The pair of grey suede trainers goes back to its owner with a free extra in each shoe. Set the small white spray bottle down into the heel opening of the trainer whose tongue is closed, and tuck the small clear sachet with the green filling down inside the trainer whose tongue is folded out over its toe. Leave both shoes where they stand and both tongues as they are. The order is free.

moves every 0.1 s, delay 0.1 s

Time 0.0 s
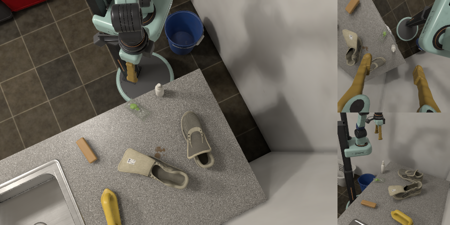C582 R485669314500600500532500595100e481632359

hold
R500504500503505500500
R500512500507512500496
R500521499511521501500
R500529498516529501500
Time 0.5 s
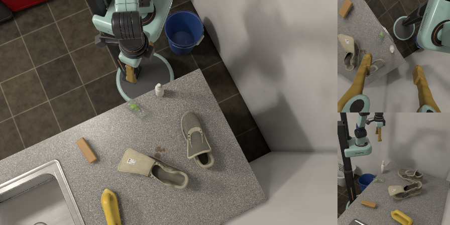C582 R485672314500600507543494590096e481633357

R500533497519534501500
R501535497521536501493
R501536498521537501500
R501536498521538501500
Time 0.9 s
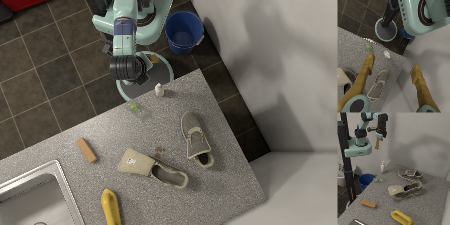C582 R485687313509594534581474552089e480640345

R501535498520538502500
R502535497520538502494
R502535496520538502500
R502535496521537501500
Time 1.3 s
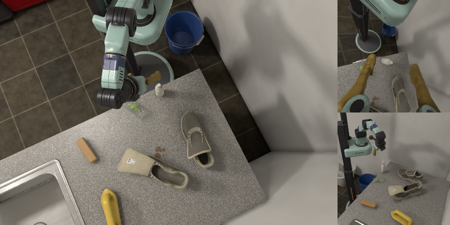C582 R486702312532580550594468491083e474650334

R502535495521537501500
R502535495520538502493
R502533495519536502500
R501531495518534502500
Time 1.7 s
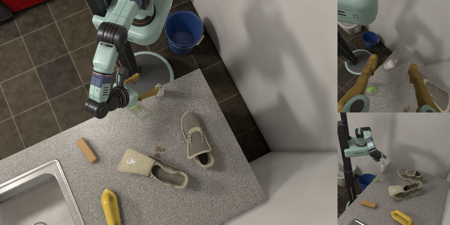C582 R487718310559565548573482434076e466662328

R501526495515528502500
R501519496511520501500
R500510498506511501500
R500504499
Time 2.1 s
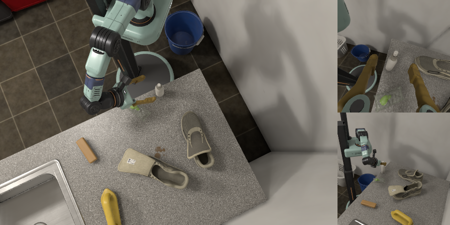C582 R487728309574557536544500410076e460668328

hold
hold
R501501501499500500487
R508506504
R516512507500500500477
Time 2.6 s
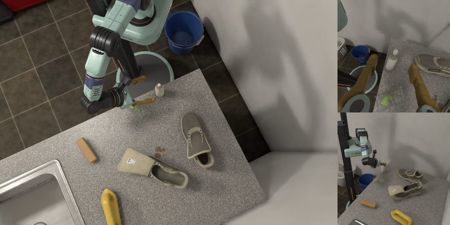C582 R487728308574557535543500410076e460668328

R520515508
R519515508500500500484
R516512507
R512510506
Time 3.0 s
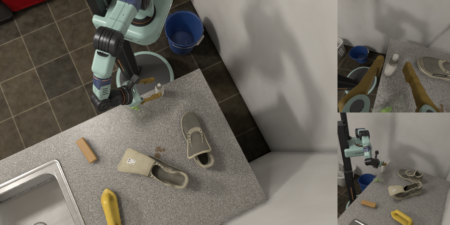C582 R495734312574557535543500410046e463667327

R507505503
hold
R500500500
R500500500500500500473
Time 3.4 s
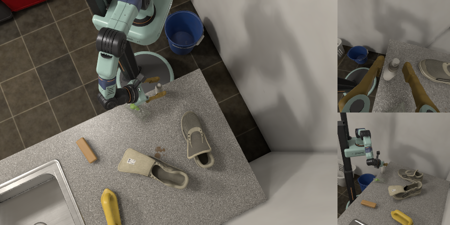C582 R499737313574557535543500410046e465667327

R500500500
hold
hold
hold
hold
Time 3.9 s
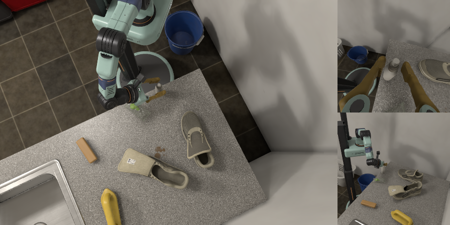C582 R499737313574557535543500410030e465667327

hold
hold
R500488500
R502474497500501500500
R509464487500507500500
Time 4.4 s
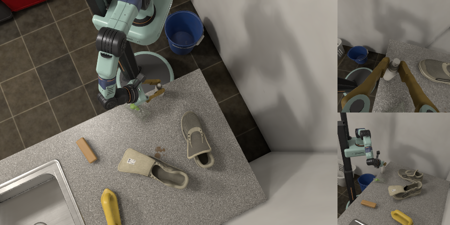C582 R499735313574557535543500410022e465665327

R517460475500514500500
R524461463500521499500
R529464455500526499500
R532467449500529499500
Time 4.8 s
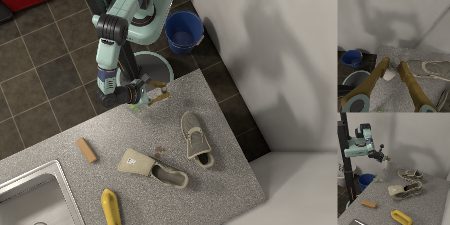C582 R505719303579558521526500403022e468655332

R533470447500530499500
R533474446500531499500
R533478445499532499500
R533483443499533499500
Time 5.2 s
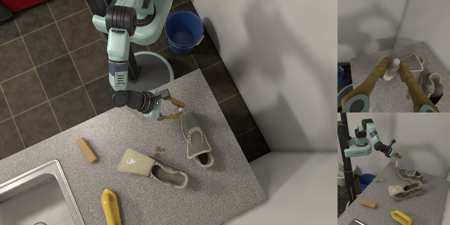C582 R519706282580558487484501401022e475649335

R533487442499533499500
R532493445499532500500
R530498448499530500500
R526504455499526500500
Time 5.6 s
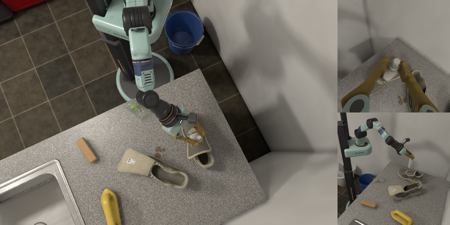C582 R533701258566559453441500419022e486651334

R521511463499522499500
R514516475498515499500
R506519488
R501514497
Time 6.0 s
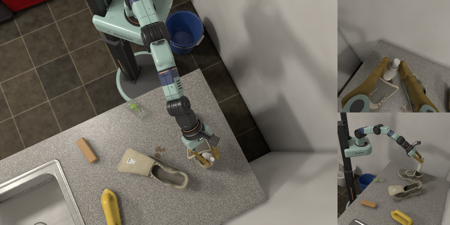C582 R543705243548558434419500441022e496663329

R499506500500501500500
hold
hold
R500508500
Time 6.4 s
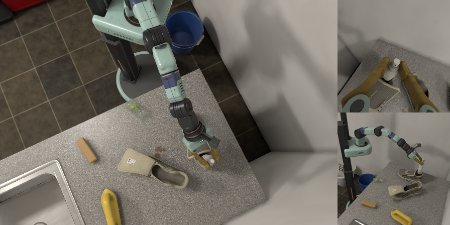C582 R543709242547557433418500443022e497666328

R500515500
R500518500
R500519500
R500524500
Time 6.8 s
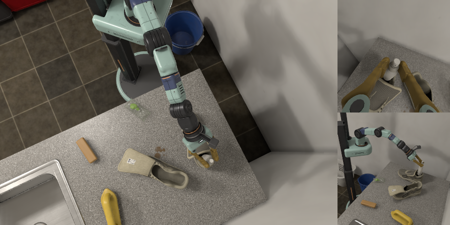C582 R543714242547557433418500443022e498668328

R500527500
R500527501
R499525501
R499519501
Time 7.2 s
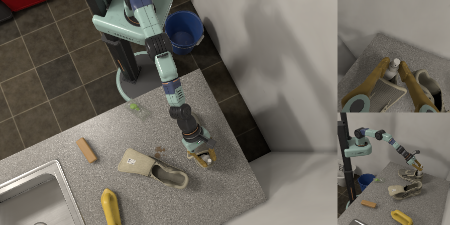C582 R543725242547557433418500443022e498674326

R499512500
R500505500
hold
hold
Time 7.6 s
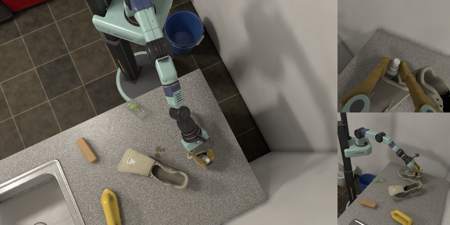C582 R543731242547557433418500443022e498678326

hold
R500501500500500500520
hold
hold
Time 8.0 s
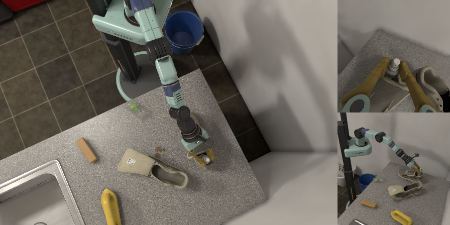C582 R543731242547557433418500443022e498678326

hold
hold
hold
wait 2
R496491507
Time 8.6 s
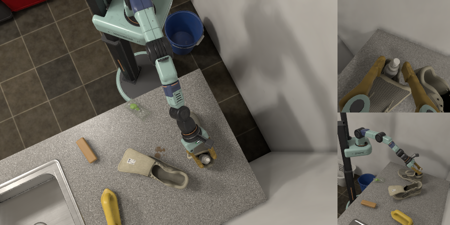C582 R543731242547557433418500443042e498678326

R490483514500499500500
R482479522501498501500
R474480529503496503509
R463494534506491509500
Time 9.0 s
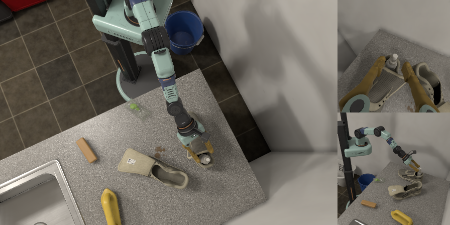C582 R537724249548559434419500441042e496666328

R455513536510487517516
R449526537512486524500
R445529538512486529513
R447527537513485530500
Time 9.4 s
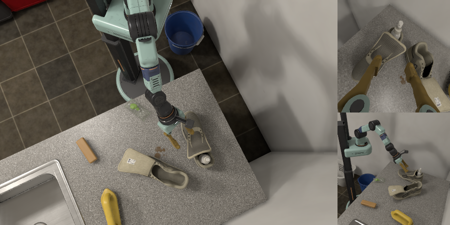C582 R518729263540578451433488427063e488654332

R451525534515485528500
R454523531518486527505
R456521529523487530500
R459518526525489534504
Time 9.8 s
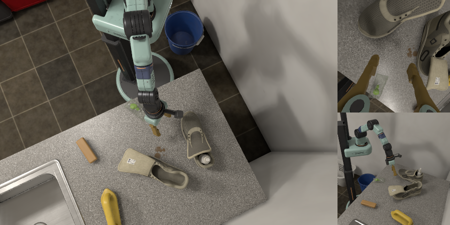C582 R499739278513596477457485411070e485652333

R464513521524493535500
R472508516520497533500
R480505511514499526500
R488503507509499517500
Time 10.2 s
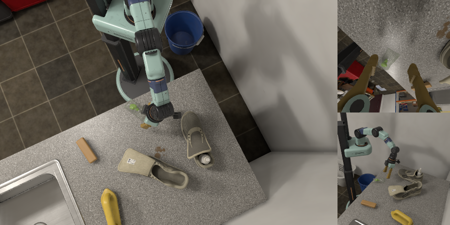C582 R485744286468595508470498405074e491665327

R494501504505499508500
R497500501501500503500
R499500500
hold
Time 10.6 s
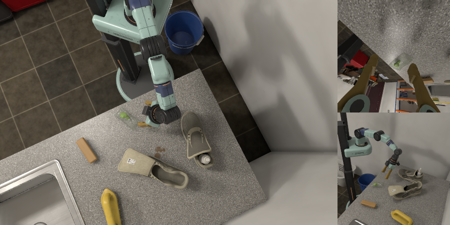C582 R483745287458590513470500404074e494673325

hold
R500501500
R500506500e500507500
R500514500e500515499
R500518499e500519500
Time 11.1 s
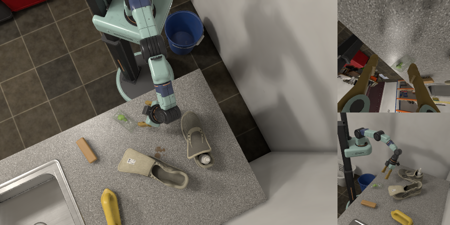C582 R483746287458590513470500404074e494674325

R500516500e501516500
R500509500
hold
hold
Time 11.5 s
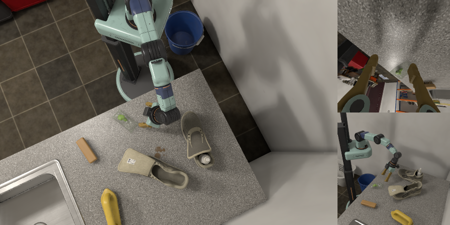C582 R483752287458590513470500404074e494681325

hold
hold
R492500495499500497500
R483500488498500493500
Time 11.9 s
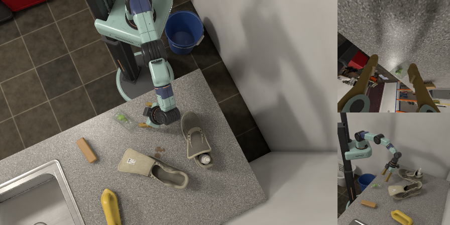C582 R483752287459590513470500404074e494681325

R475500483497500490500
R472501480496499488500
R473504481496500488500
R478507484497500491500
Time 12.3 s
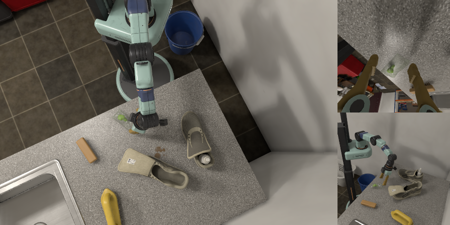C582 R472753279473596508471500404074e485681323

R487514490498500495500
R495519496499500498494
R499518499
R500514500
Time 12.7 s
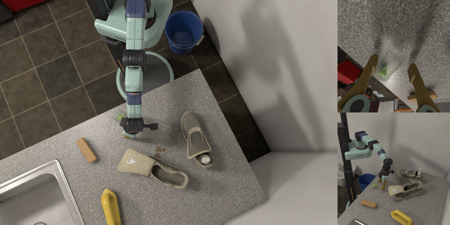C582 R467759276481598507470501404074e479689322

R500508500
hold
hold
R500501500500500500460
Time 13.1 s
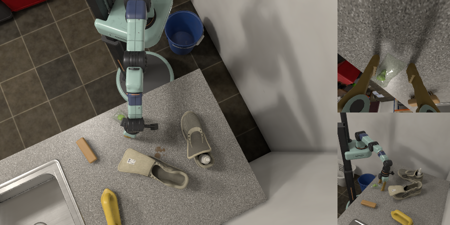C582 R467761276480598506470500404068e479692322

R500501500500500500460
R500501501500500500465
hold
hold
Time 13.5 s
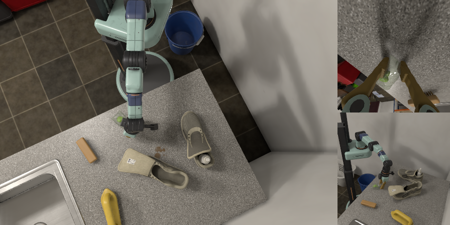C582 R467762276480598506470500404021e479691322

hold
hold
hold
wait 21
R500488500
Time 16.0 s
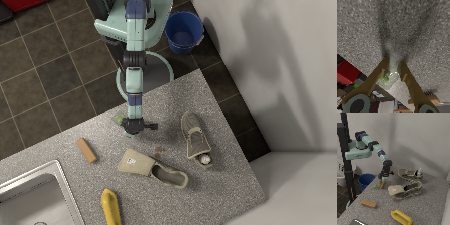C582 R467762276480598506470500404021e479690322

R500474499500498501500
R501465496498488504500
R502463493495478507500
R504468490493469511500
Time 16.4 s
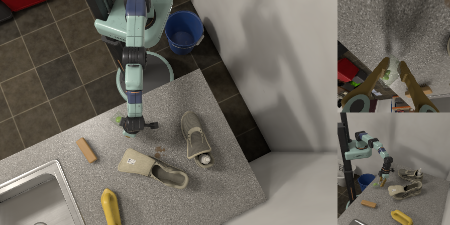C582 R467752275478597503478498403021e480682323

R504476487492464513500
R505482486493461513500
R505483486494461513500
R505482486495461514500
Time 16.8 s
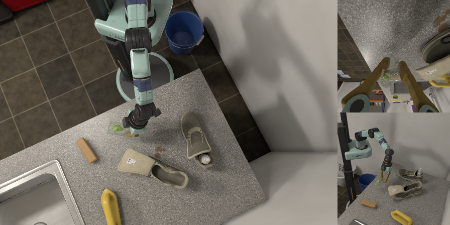C582 R469741270466591477529488405021e484665329

R506482485496461514500
R507483485497462515500
R507484485498463517500
R507484485499464519500
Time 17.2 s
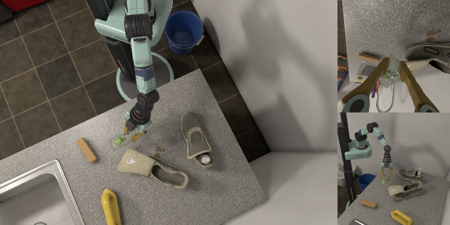C582 R472733264468582452579494438021e485657334

R507485484500464521500
R507486484500465523500
R507487485501467525500
R506487485501469527500
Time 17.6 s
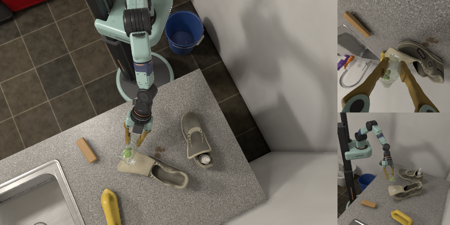C582 R475727257475573436597523488021e484655336

R506488485501470528500
R507489485501472530500
R507490485500473531500
R506492485500475532500
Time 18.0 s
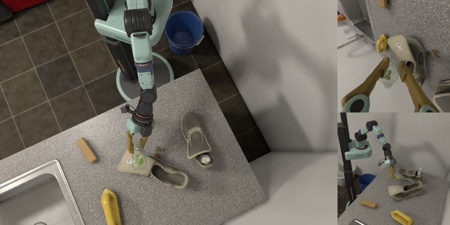C582 R478722251477564426575560529021e485656336

R506493485500476534500
R507493486500477535500
R507494486499478535500
R507495485498479535500
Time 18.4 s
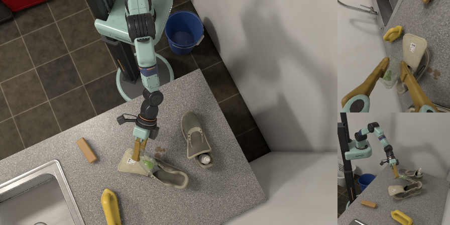C582 R480719245476552418523585548021e487658334

R507496485497480536500
R507497486496481537500
R507498486495482536500
R507499486494483534500
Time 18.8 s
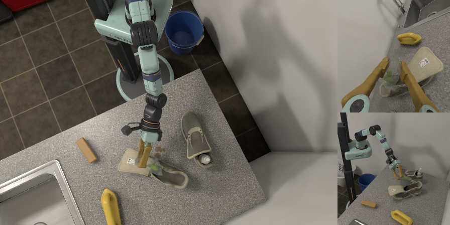C582 R483717238478536409462582542021e488664330

R507499488494485531500
R505500491495489524500
R503500494496493515500
R502500497498496507500
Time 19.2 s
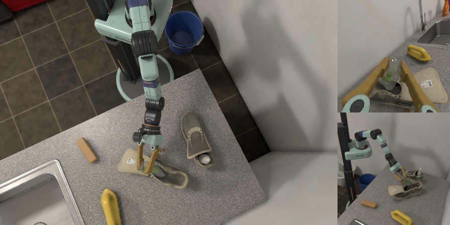C582 R486717233486520403422558524021e488670327

hold
hold
hold
hold
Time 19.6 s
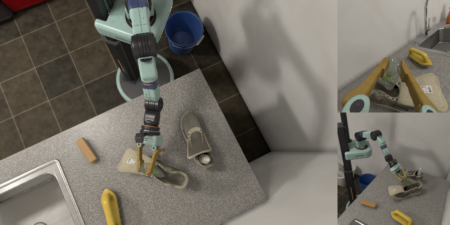C582 R487717232488517402418553520021e487672326

hold
hold
hold
hold
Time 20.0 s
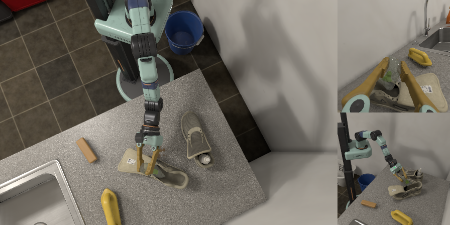C582 R487717232488518402418553520021e487672326

hold
hold
hold
hold
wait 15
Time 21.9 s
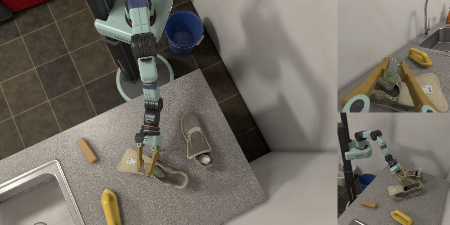C582 R487717232488518402418553520021e487672326

R504508498
R508517495
R510521492
R510522492
R511522493
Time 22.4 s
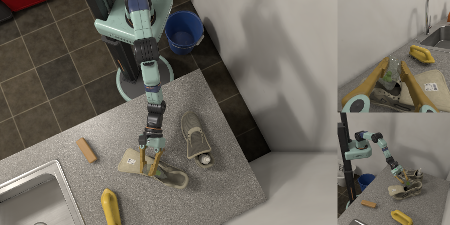C582 R489723230488517402418553520021e489678325

R511521494
R510519495
R508516496
R508515496
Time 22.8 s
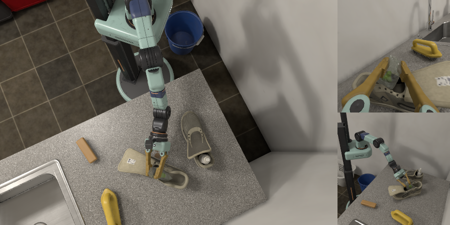C582 R494732228488517402418553520021e492689323

R508515497
R508514497
R507512498
R505507499
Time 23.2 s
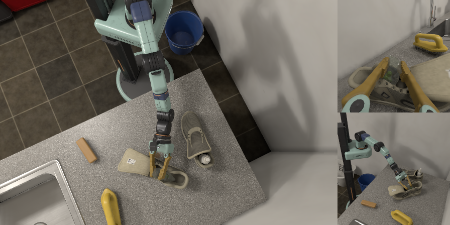C582 R497738226488517402418553520021e493699324

hold
hold
hold
hold
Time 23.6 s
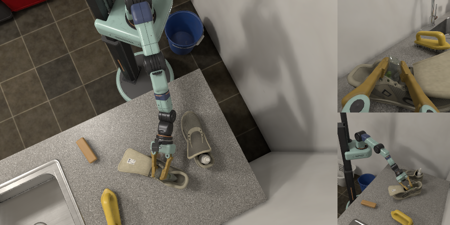C582 R498740226488518402418553520021e494702325

hold
hold
hold
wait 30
R506497499500500500529
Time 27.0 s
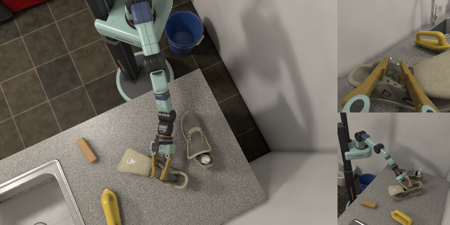C582 R498740226488518402418553520021e494702325

R510494499
R508495499
R504497501
R502496509
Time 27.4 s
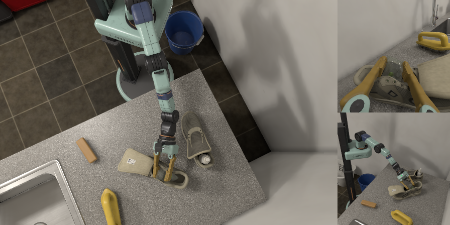C582 R501738226488518402418553520047e495702325

R502492517
R503487521
R503484522
R503476522
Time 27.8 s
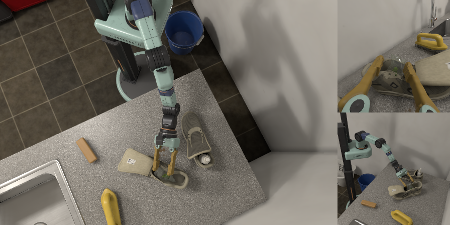C582 R502734233488518402418553520050e497690325

R502470519
R501472514
R501479510
R500489505
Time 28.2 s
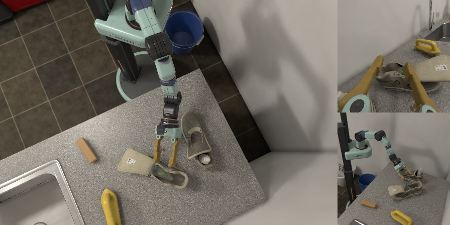C582 R503723240488518402418554520050e498675328

R500496501
hold
hold
hold
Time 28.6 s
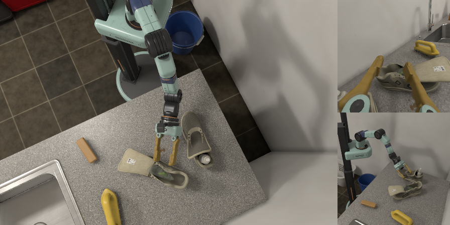C582 R503722241488518402418553520050e498672329

hold
hold
hold
hold
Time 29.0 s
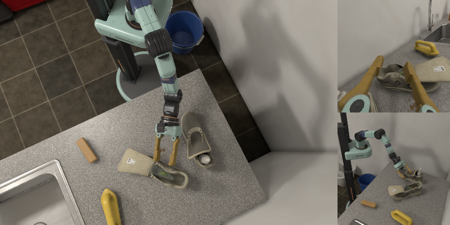C582 R503722241488518402418553520050e498672329

hold
hold
hold
hold
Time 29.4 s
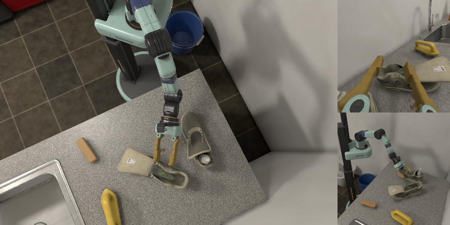C582 R503722241488518402418553520050e498672329

hold
R492504497504500500491
R483508493508499499476
R476511490511498497500
R472514489513498497462
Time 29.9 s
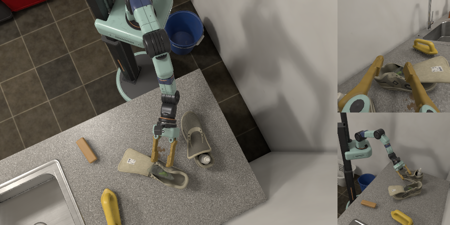C582 R500723239488523403418553522050e495671328

R471515488514498497500
R474516489513498497463
R482519491510498498500
R490521492506499499500
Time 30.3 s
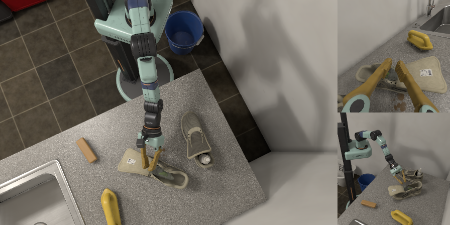C582 R488730234493542409419551530007e486672326

R499521493503500499500
R506518495
R510513495
R512508495
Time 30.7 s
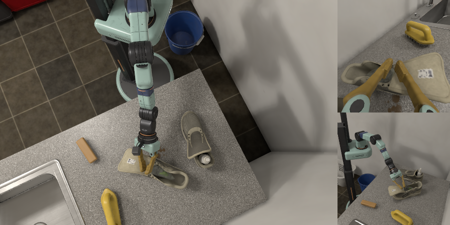C582 R486738231494547412420551532007e485680323

R513505495
R514505496
R514506495
R513506495
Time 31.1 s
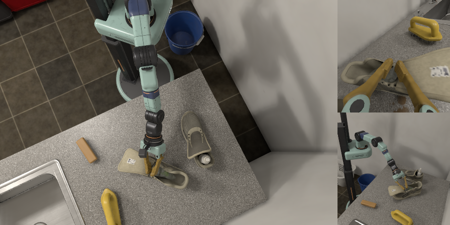C582 R492741229494547412420551532007e488685323

R513503495
R512501496
R508500497
hold
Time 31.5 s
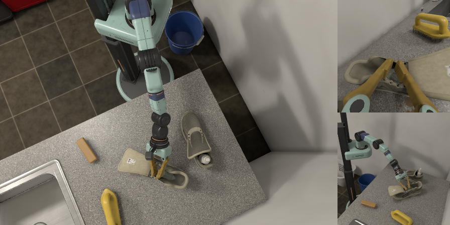C582 R497743227494547412420551532007e491691323

hold
hold
hold
hold
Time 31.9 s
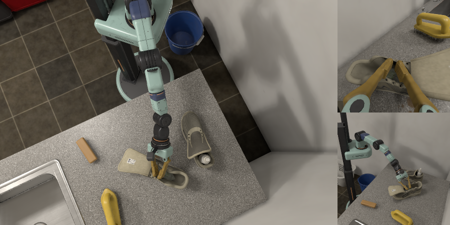C582 R498743227494547412420551532007e491692323

hold
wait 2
R501489503
R501478505500500500512
R501470509
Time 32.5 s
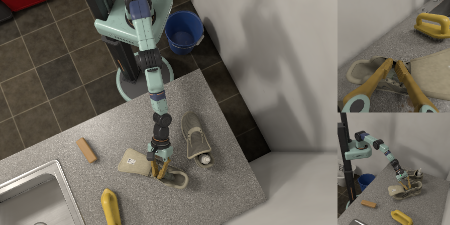C582 R498741227494547412420551532007e491689323

R501466514500500500534
R501463518
R501464520500500500540
R501472517500500500529
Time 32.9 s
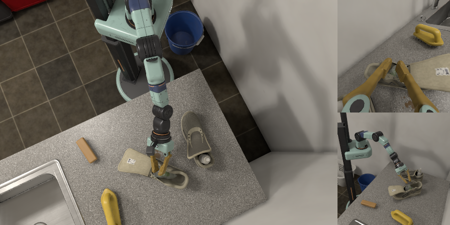C582 R498727233495547412420551532021e491672327

R501481511
R500490505
hold
hold
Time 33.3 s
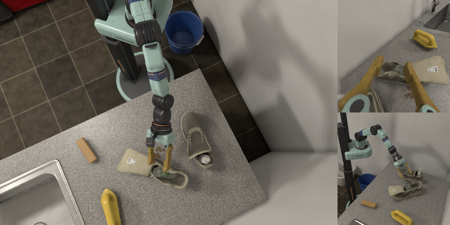C582 R498718238495547412420551532050e491663331

hold
hold
hold
hold
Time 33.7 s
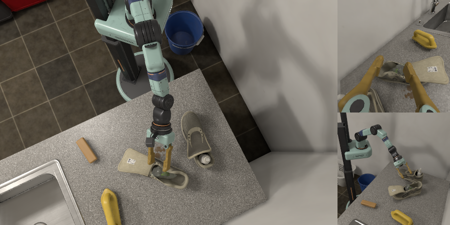C582 R498718238495547412420551532050e491663331

hold
hold
hold
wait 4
R496502497501496507500
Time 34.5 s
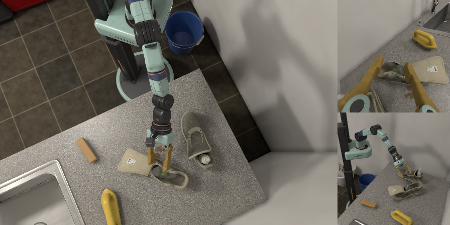C582 R498718238495547412420551532050e491663331

R492504494502491515507
R487506491502487524500
R484508489503484531511
R481509488504481535500
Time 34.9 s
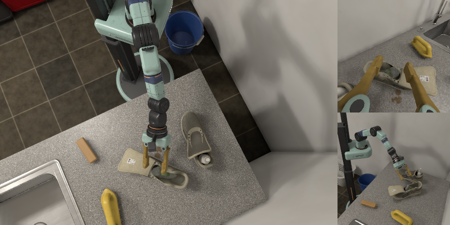C582 R494720235495548412406526520060e489665330

R480509487504480536505
R480509487503480536500
R481509487503481536504
R483509488503483533500
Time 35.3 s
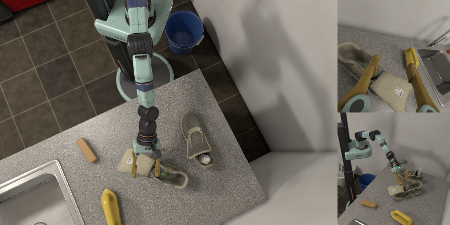C582 R486724229494549413404474491069e485671326

R487510490503485528500
R493517492502490518500
R500522494501496508500
R505520497
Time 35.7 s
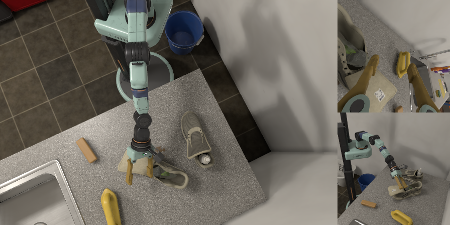C582 R481730225494550413421445474070e482679323

R509514500
R510509503
R511507503
R510508502
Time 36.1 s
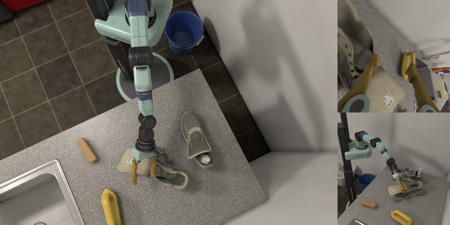C582 R485736225493550414421444474070e484685322

R508509500
R505509496
R503509495
R502505497
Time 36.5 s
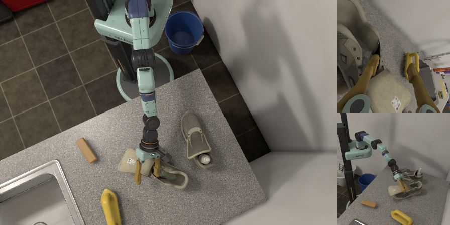C582 R487740225493550413421444474070e486689322

hold
hold
hold
hold
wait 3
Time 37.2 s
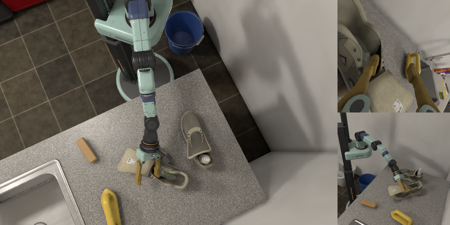C582 R488740224493550413421444474070e486692322

hold
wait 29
R498499502
R496498504
R497496506
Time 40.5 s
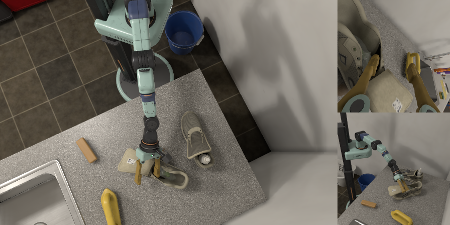C582 R487740225493550414421444474070e486691322

R500492506
R500486505
R499480505
R498471507
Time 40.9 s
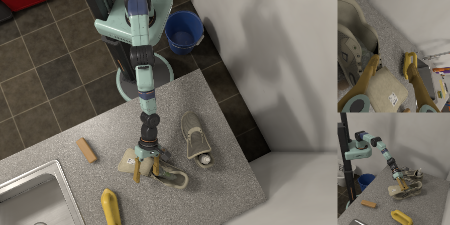C582 R487736227493550414421444474070e485684323

R499463510
R499459517
R500458523
R500466521
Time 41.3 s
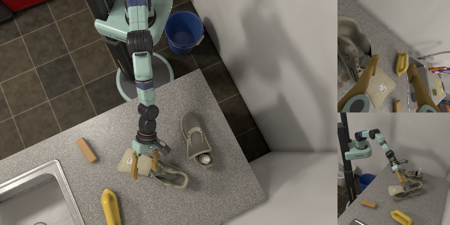C582 R486720233493550414421444474070e485669327

R500477515
R500489507
hold
hold
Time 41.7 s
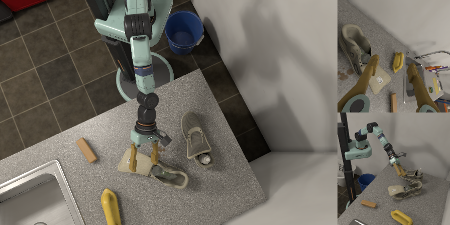C582 R486711238493550414421444474070e484658334

hold
hold
hold
hold
hold
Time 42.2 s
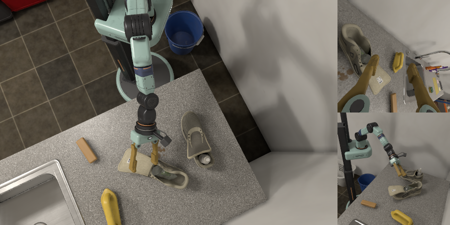C582 R486711238493550414421444474070e484658334

hold
hold
hold
hold
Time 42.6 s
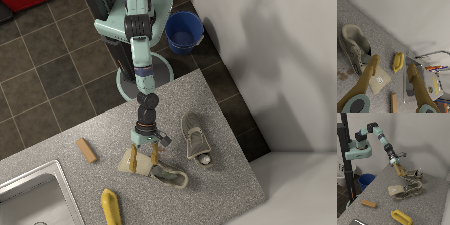C582 R486711238493550414421444474070e484658334

hold
hold
hold
hold
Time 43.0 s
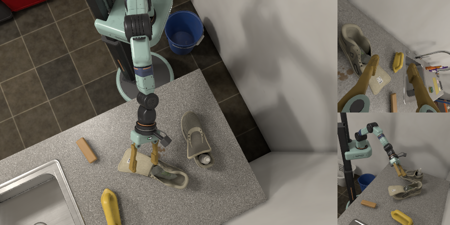C582 R486711238493550414421444474070e484658334

hold
hold
hold
hold
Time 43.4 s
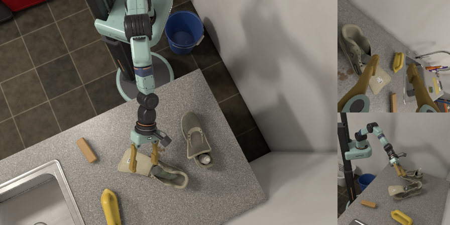C582 R486711238493550414421444474070e484658334

done
